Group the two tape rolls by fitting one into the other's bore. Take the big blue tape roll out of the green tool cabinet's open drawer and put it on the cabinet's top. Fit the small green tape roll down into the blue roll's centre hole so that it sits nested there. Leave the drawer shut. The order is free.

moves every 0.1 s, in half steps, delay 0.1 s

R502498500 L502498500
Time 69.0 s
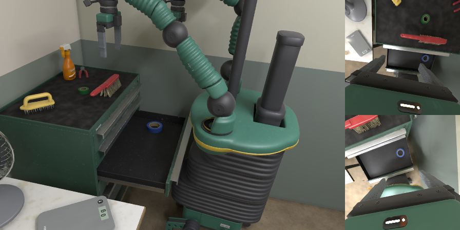C531 R510586571500600500529500596110e586535563 L444582506500600500529500596110e508554485

B495500504
B482498514
B469497525
B463496529
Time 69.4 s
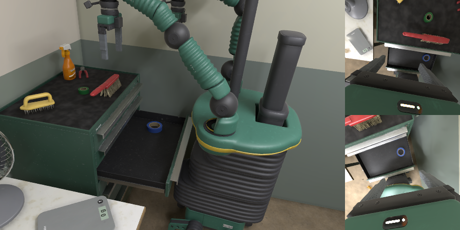C531 R512586568501600500526500597110e588535562 L448583501501600500526500597110e512555483

L516490497 B468497525
B482498514
hold
hold
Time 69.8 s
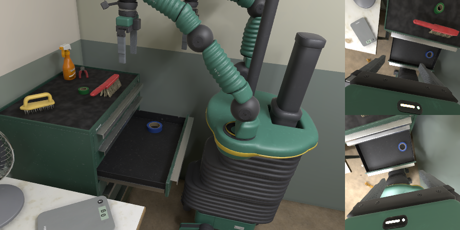C531 R523585561499600500520500598110e598535560 L464581490499600500520500598110e527554476

hold
hold
hold
hold
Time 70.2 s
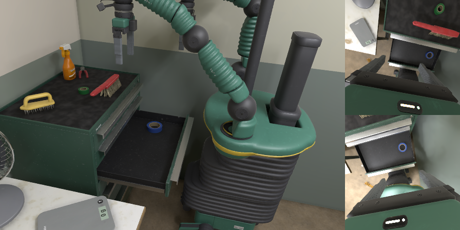C531 R521586562500600500520500598110e597535560 L461582491500600500520500598110e526555476

hold
R494518501500500500460 L510516498500500498460
R490538502500500500460 L528532495499500496460
R486562503500500500460 L547550491499500494460
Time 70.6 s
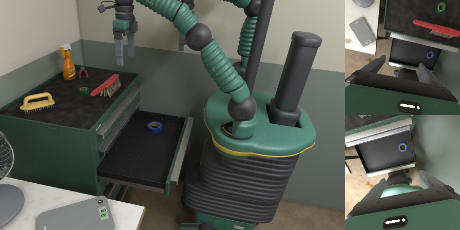C531 R520589562500600500520500598102e597535560 L463585490502600500520500598101e529553476

R478580504500500502460 L557566489499500494460
R472594505500500502465 L561580491499500492460
R470600504 L563586490498500490460
R470602504 L565586488498500490460
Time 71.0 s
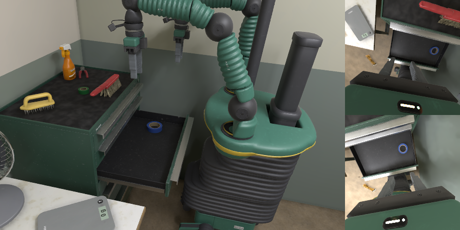C531 R515607563501600500520500598046e594535561 L474600488506600499520500598043e544543472

R472600503 L565586488498500490464
R472600503 L567584488498500488500
R470600504 L565584488498500488500
R471602505 L565584488498500490500
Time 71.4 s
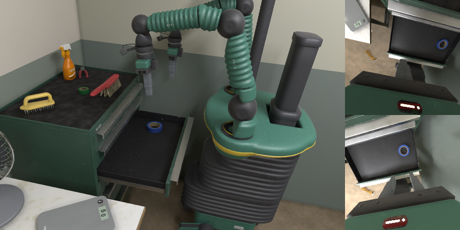C531 R509629564501600500520500598046e584536562 L487619485514599497520500598000e553539470

R471602505 L565586488498500490500
R470602504 L565584488498500490500
R470600504 L565584490498500490500
R470600504 L563584490498500490500
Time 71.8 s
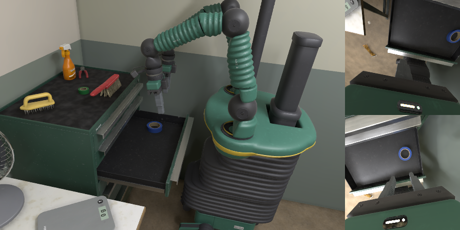C531 R502651565501600500520500598046e570540564 L501638482521598495520500598000e556538469

R470602504 L563584488498500490500
R470602504 L563584488498500490500
R470602504 L565584488499500492500
R469600506 L565584488499500492500
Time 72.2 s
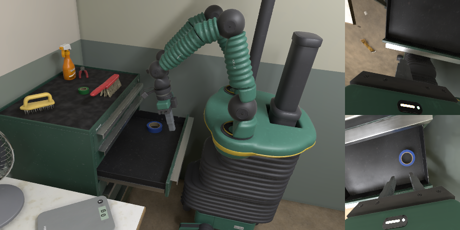C531 R496673566501600500520500598046e553548566 L514657480528596494520500598000e553539470

R471600505 L565584488498500490500
R472594503 L563584488498500490500
R474584503 L563582488498500490500
R480560502 L559576489499500492500
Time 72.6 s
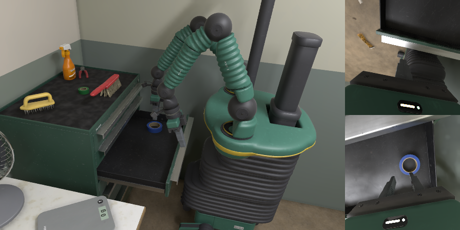C531 R490694567501600500520500598046e538561567 L527676477535593492520500598000e543543472

R488538502 L553568492499500494500
R494518501 L542550494499500496500
R498506500 L528532495499500496500
L514516497
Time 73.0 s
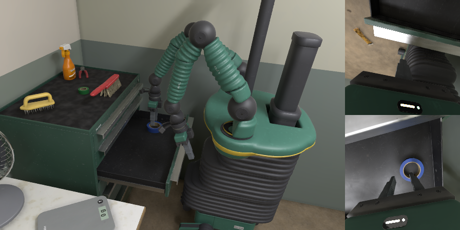C531 R487702567500600500520500598046e532569567 L537689475540591491520500598000e532550475

hold
hold
hold
hold
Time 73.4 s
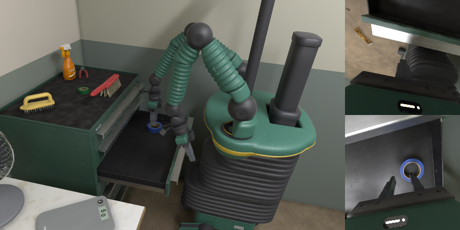C531 R487702567500600500520500598046e532569567 L538691475540591491520500598000e529552476

hold
R502494500 L502494500
hold
hold
hold
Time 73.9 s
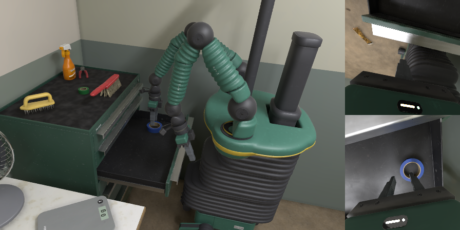C531 R487702567500600500520500598046e532569567 L538690475540591491520500598000e530552476

hold
R502512502
R502528502
R502536500
R500538500
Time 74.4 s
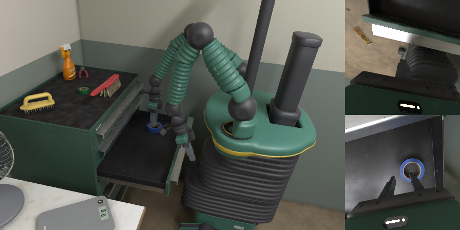C531 R488705567500600500520500598046e531571567 L538690475540591491520500598000e530552476

R500538500
R502534500
R502528500
R500522500
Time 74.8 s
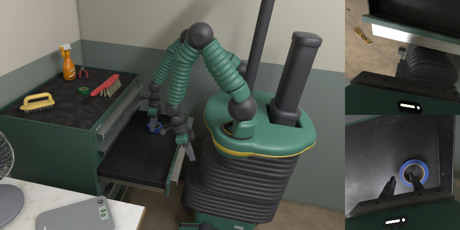C531 R488713567500600500520500598046e527577567 L538690475540591491520500598000e530552476

R502512500
R502502500
hold
hold
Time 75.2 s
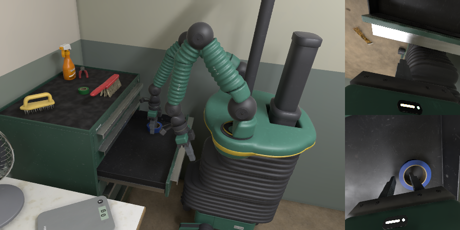C531 R487717567500600500520500598046e526580567 L538690475540591491520500598000e530552476

R502498500500500500460
R502498500500500500460
R502496500500500500460
hold
hold
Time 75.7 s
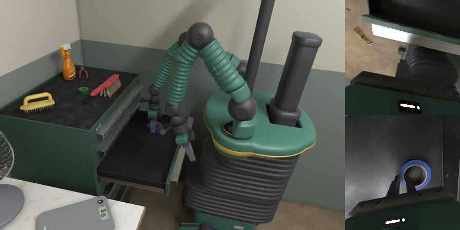C531 R487717567500600500520500598017e526580567 L538690475540591491520500598000e530552476

hold
hold
hold
R500478500 L502518500
R500456500 L502538500
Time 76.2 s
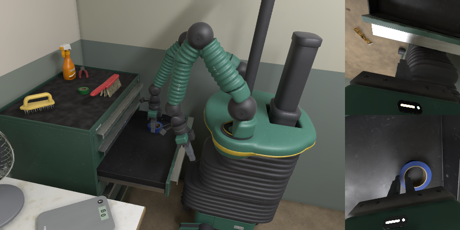C531 R487717567500600500520500598016e526580567 L538690475540591491520500598000e530552476

R500430500 L502554500
R500412502 L498560500502498502500
R503400504 L488552502
R501394508 L476538502
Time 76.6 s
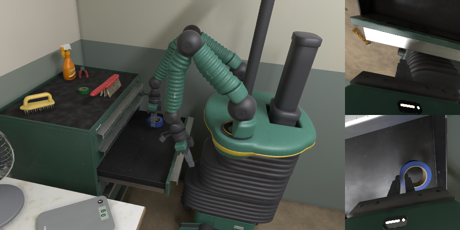C531 R487704567500600500520500598016e532570567 L538701475540591492520500598000e520561477

R498392511 L466518504
R496394513 L459506508501500504500
R497394517 L449500510503500514500
R495394519 L435502512504500524500
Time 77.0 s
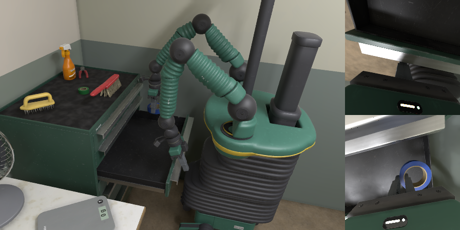C531 R487682569500600500520500598016e542558568 L532707476540591493519499598000e515567478

R493394520 L427502514505500529500
R493396520 L421502515506500533500
R496396521 L417502515504500534500
R496396521 L417502515504500534500
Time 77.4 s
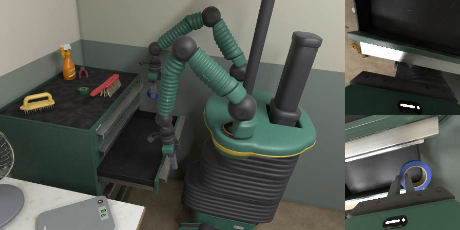C531 R485660573500600500520500598016e552550568 L517708479521598497520499598000e517564477

R494396521 L417502515506500533500
R494396523 L419500515506500533500
R495396525 L417500515506500533500
R495398527 L417498515506500533500
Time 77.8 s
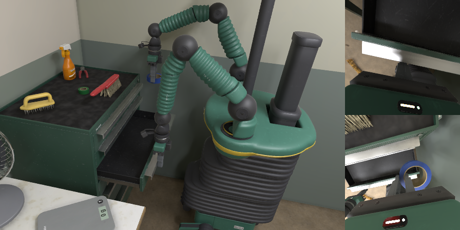C531 R484638578500600500520500598016e559545569 L499709483497600501520500598000e518564478

R497408527 L417498513506500533500
R497418525 L419498513506500533500
R498438521500498500500 L419498513506500533500
R499458514 L419496515506500533500
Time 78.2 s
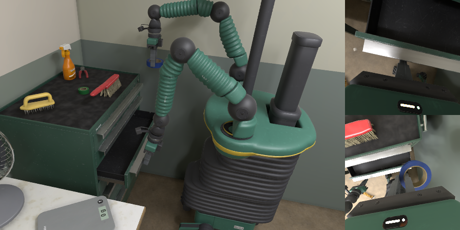C531 R483619584500600500520500598016e560545570 L481709486474596506520499598000e516567478

R501478508 L419496515506500533500
L421496515506500533500
R502498500 L433496510504500530500
L445494508502500524500
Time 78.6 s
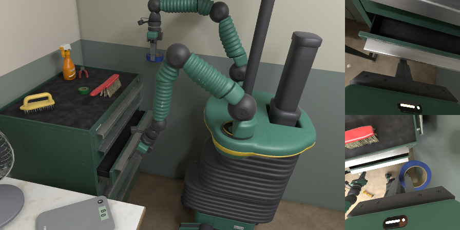C531 R483613586500600500519500598016e560545570 L464709490451587511520499598000e511573479

L457496508503500514500
L465496507
L469496506
L469496506
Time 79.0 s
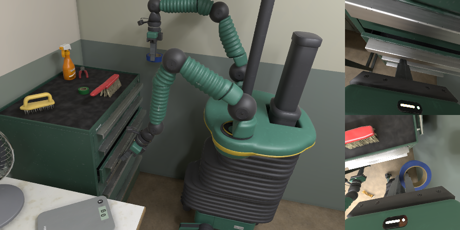C531 R483614586500600500519500598016e560545570 L453709492442581512520500598000e509577480

L469496506
L472496505
L484494503
hold
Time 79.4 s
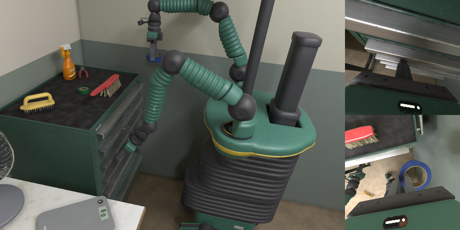C531 R483614586500600500519500598016e560545570 L448709493443581512520500598000e509578480

hold
hold
hold
R500498500
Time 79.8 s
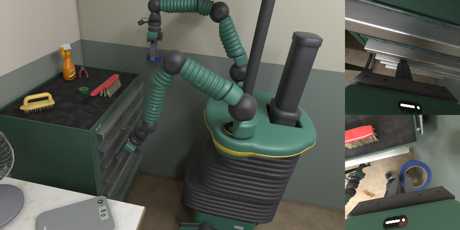C531 R483614586500600500519500598016e560545570 L448709493444582512520500598000e509578480

hold
hold
R500498500
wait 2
L490476490500500500540
L494458477499500494540
L498428456498498490540
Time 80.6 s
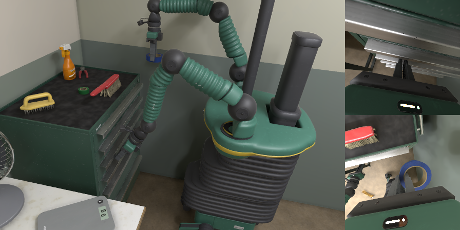C531 R482614586500600500519500598016e560545570 L448709492447584512521499598012e509578479

L503406440495498487540
L515406436494500481500
L522412435495500474500
L522410435495500474500
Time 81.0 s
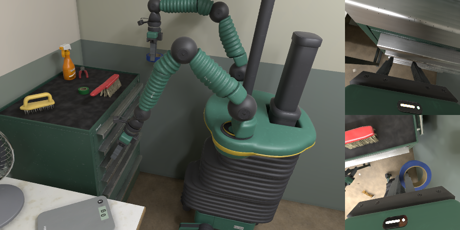C531 R483614586500600500519500598016e560545570 L450691481457590509520500598059e516564469

L523408437495500474500
L525406436495500472500
L525406436495500472500
L525408436495500472500
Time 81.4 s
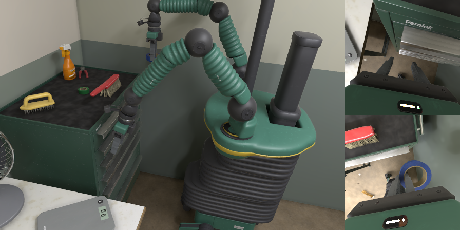C531 R483614586500600500519500598016e560545570 L453672467474597505520500598059e527553459

L525408438495500472500
L525406438495500472500
L525406436495500472500
L525406436495500472500
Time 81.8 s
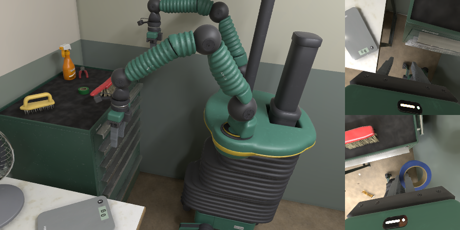C531 R483614586500600500519500598016e560545570 L458653454493600501520500598059e533550455

L525408436495500472500
L524412441495500474500
L521420447496500476500
L517438460496500480500
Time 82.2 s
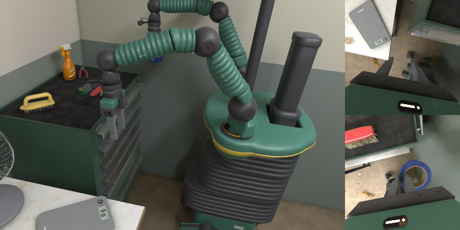C531 R483614586500600500519500598016e560545570 L461635441510599498520500598059e532551452

L513458473497500486500
L510478488
hold
hold
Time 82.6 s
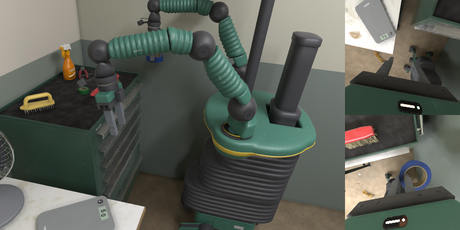C531 R483614586500600500519500598016e560545570 L463628436518598496520500598059e528553451

hold
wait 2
B503500500
B511502500
B523504500
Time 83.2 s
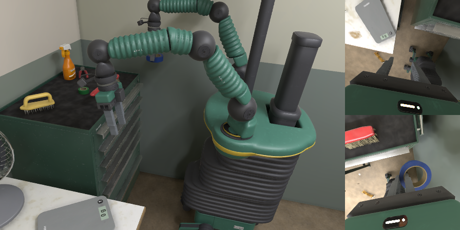C531 R482614586500600500519500598016e559545570 L463627436518598496520500598059e528554451

B536506500
B546507500
B553508500
B558509500
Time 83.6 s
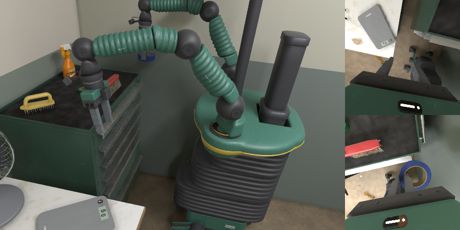C531 R468614586500600500519500598016e544545571 L448627437518598496520500598059e513554452

B561509500
B561509500
B559509500
B554508500
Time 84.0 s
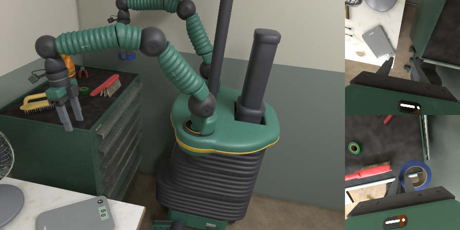C531 R440614588500600500519500598016e518545572 L421628439518598496520500598059e486554453

B546507500
B537506500
B526504500
B514502500
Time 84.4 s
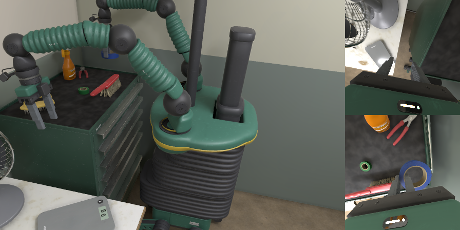C531 R419614589500600500519500598016e497545573 L399628440519598496520500598059e465553454

hold
hold
hold
hold
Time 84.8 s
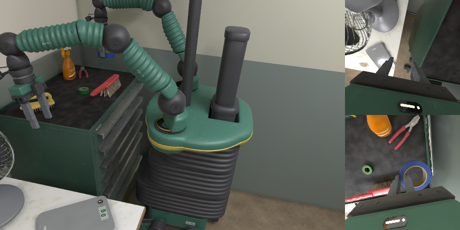C531 R416614589500600500519500598016e493545574 L396627440518598496520500598059e462553454

L498500500
hold
hold
R504496501
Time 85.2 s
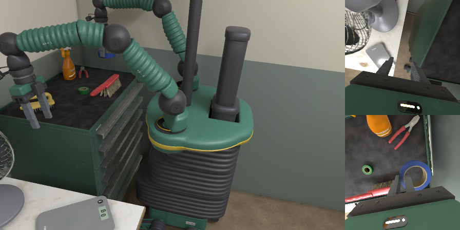C531 R416614589500600500519500598016e493545574 L396628440518598496520500598059e461554454

hold
hold
R497500484
R493502463
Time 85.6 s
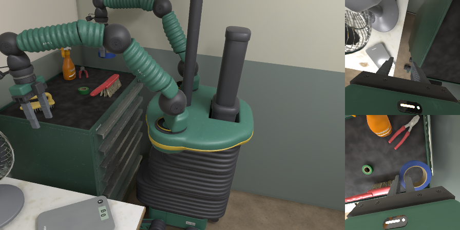C531 R416614589500600500519500598016e493545574 L396628440518598496520500598059e461554454

R489506441
R484510424
R483522418
R483538422500502500500
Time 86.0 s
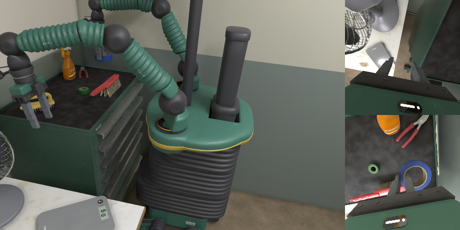C531 R413616578500600500519500598016e491546570 L396628440518598496520500598059e461554454

R488562445
R495580471
R501586492
R502576500
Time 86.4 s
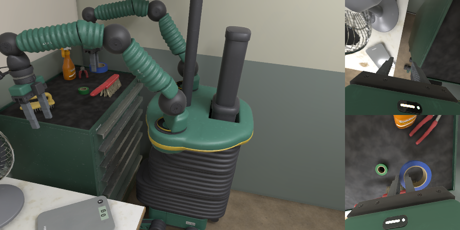C531 R409629565501600500520499598016e487548567 L396628439518598496520500598059e461554454

R503558504
R503540504
R502526502
R504520501
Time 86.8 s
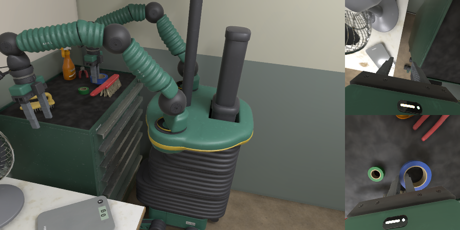C531 R409643565500600500520500598016e484550567 L396628440518598496520500598059e461554454

hold
R502500502
hold
hold
hold
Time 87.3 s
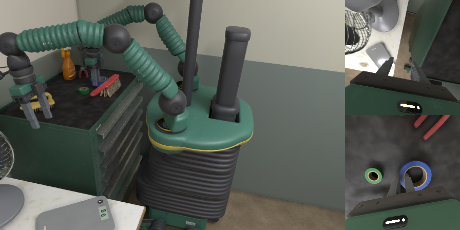C531 R409646565500600500520500598016e483551567 L396628440518598496520500598059e461554454

hold
R504496501
hold
R505494503
hold
R502496502
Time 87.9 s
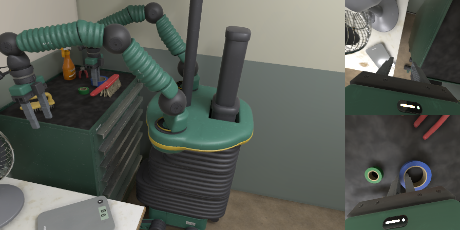C531 R409645565500600500520500598016e483550567 L396628440518598496520500598059e461554454

hold
R502498502500500500516
hold
hold
hold
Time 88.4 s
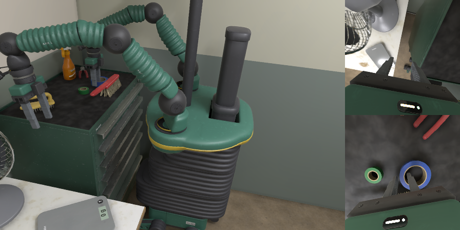C531 R409645565500600500520500598032e483550567 L396628440518598496520500598059e461554454

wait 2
R502494502
R502478502
R502460502
R504454499
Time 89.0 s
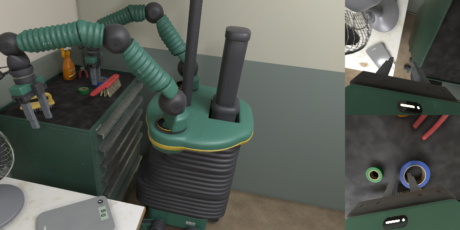C531 R409643565500600500520500598032e484550567 L396628440518598496520500598059e461554454

R504460501
R502476502
hold
hold
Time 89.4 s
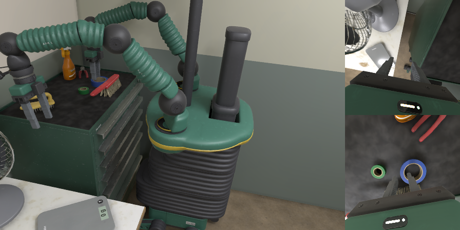C531 R410636565500600500520500598032e486549567 L396628440518598496520500598059e461554454

R502498502
hold
R499494494500500500535
R492490481
R485488464
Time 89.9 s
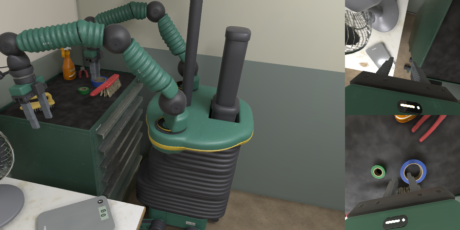C531 R409636565500600500520500598032e485549567 L396628440518598496520500598059e461554454

R476490448
R470496438
R471504440
R479510451498500502500
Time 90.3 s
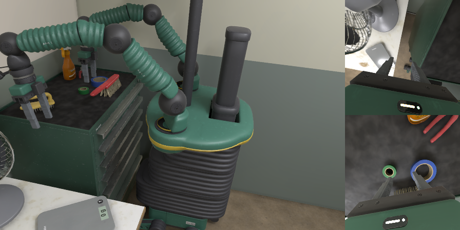C531 R404635555501600500520500598067e481553563 L396628440518598496520500598059e461554454

R486510468
R493506483
R497502494
hold
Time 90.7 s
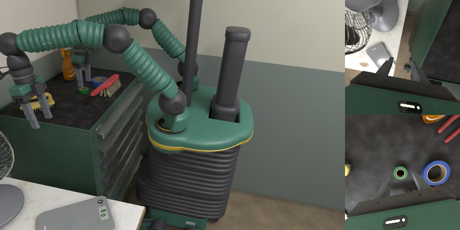C531 R400637547500600500520500598067e477556560 L396628440518598496520500598059e462553454

R502498502
hold
hold
R500508500500498500500
R496518499
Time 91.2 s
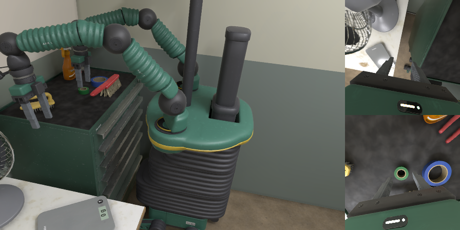C531 R400638546500600500520500598067e476556560 L396628440518598496520500598059e462553454

R496522499
R498518500
R502516500
R502516502
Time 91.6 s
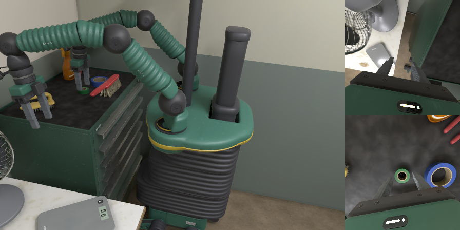C531 R398642546500600500519500598067e475558560 L396628440518598496520500598059e461553454

hold
hold
hold
hold
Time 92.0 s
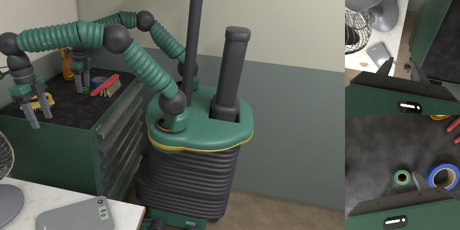C531 R398644546500600500519500598067e474559560 L396628440518598496520500598059e462553454

R502498502500500500477
hold
hold
hold
hold
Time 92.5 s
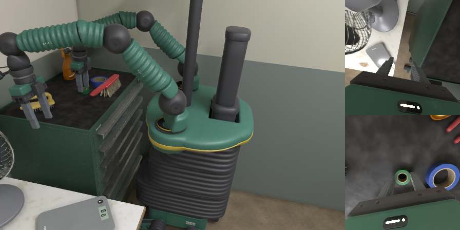C531 R398645546500600500519500598049e474559560 L396628440518598496520500598059e462553454

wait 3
R504476501
R505456503
R512442522500502500500
R523444547
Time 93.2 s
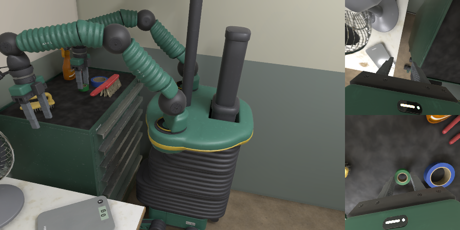C531 R399639546500600500520500598049e475558560 L396628440518598496520500598059e462553454

R534466575
R543490592
R544502594
R540504584
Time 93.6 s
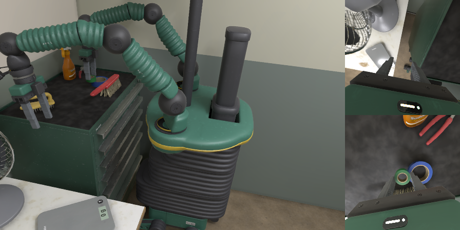C531 R406634562500600500520500598049e482551565 L396628440518598496520500598059e461554454

R530504564502500500500
R520502541
R512498520
R506498509
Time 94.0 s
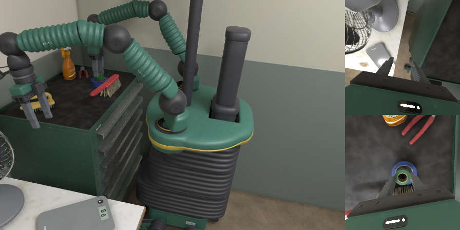C531 R412635574500600500520500598049e488548570 L396628440518598496520500598059e461554454

R503498504
hold
hold
R503506504
R503516506
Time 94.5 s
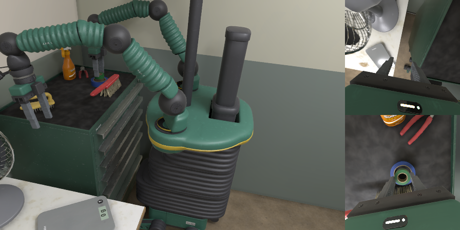C531 R412635574500600500520500598049e488547570 L396628440518598496520500598059e461554454

R503522506
R503522504
R502518502
R504516501
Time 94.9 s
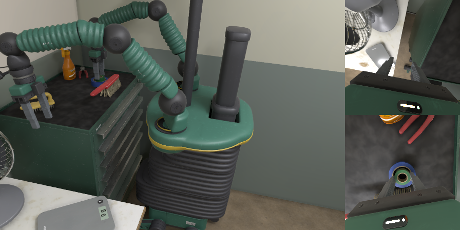C531 R412640575500600500520500598049e487548570 L396628440518598496520500598059e461554454

R502508502
hold
R502498502
hold
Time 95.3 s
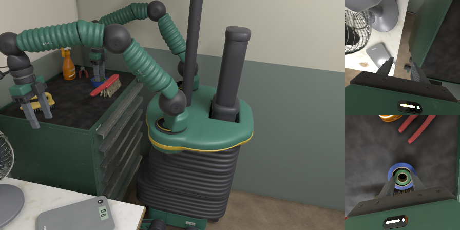C531 R412642575500600500520500598049e486549570 L396628440518598496520500598059e461554454

hold
R502496502498500500515
hold
R502498502500500500500
hold
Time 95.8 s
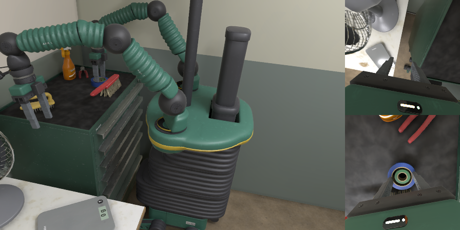C531 R412642575500600500520500598064e487548571 L396628440518598496520500598059e461554454

hold
hold
R502488502
R502472502
R504452501
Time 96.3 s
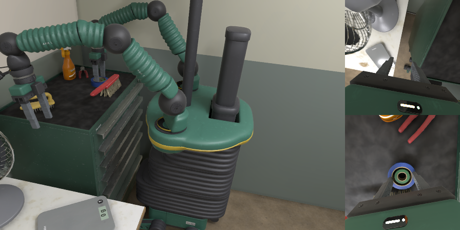C531 R412641575500600500520500598064e487548570 L396628440518598496520500598059e461554454

R506432501
R512418500
R522410498
R528414497
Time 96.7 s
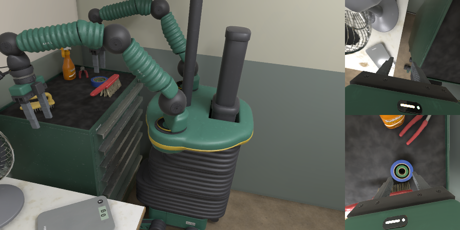C531 R413626575500600500520500598064e490546570 L396628440518598496520500598059e461554454

R530422496
R526438497
R518456499
R510474500
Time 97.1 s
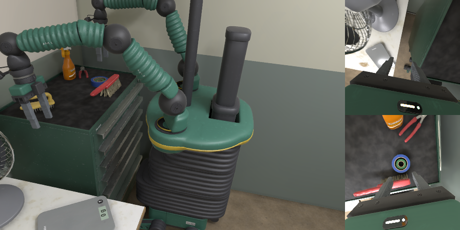C531 R419612574499600500520500598064e497542569 L396628440518598496520500598059e461554454

hold
R502496502
hold
hold
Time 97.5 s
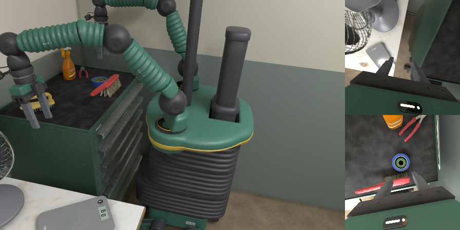C531 R419610574500600500520500598064e498542569 L396628440518598496520500598059e461554454

hold
hold
hold
hold
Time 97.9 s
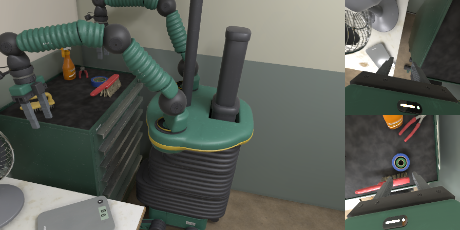C531 R419610574500600500520500598064e498542569 L396628440518598496520500598059e461554454

hold
hold
hold
hold
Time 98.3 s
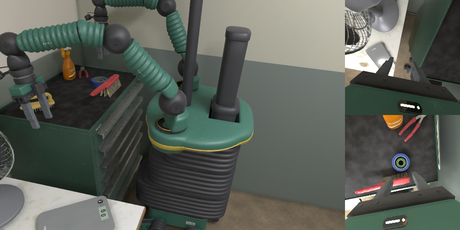C531 R419610574500600500520500598064e498542569 L396628440518598496520500598059e461554454

done
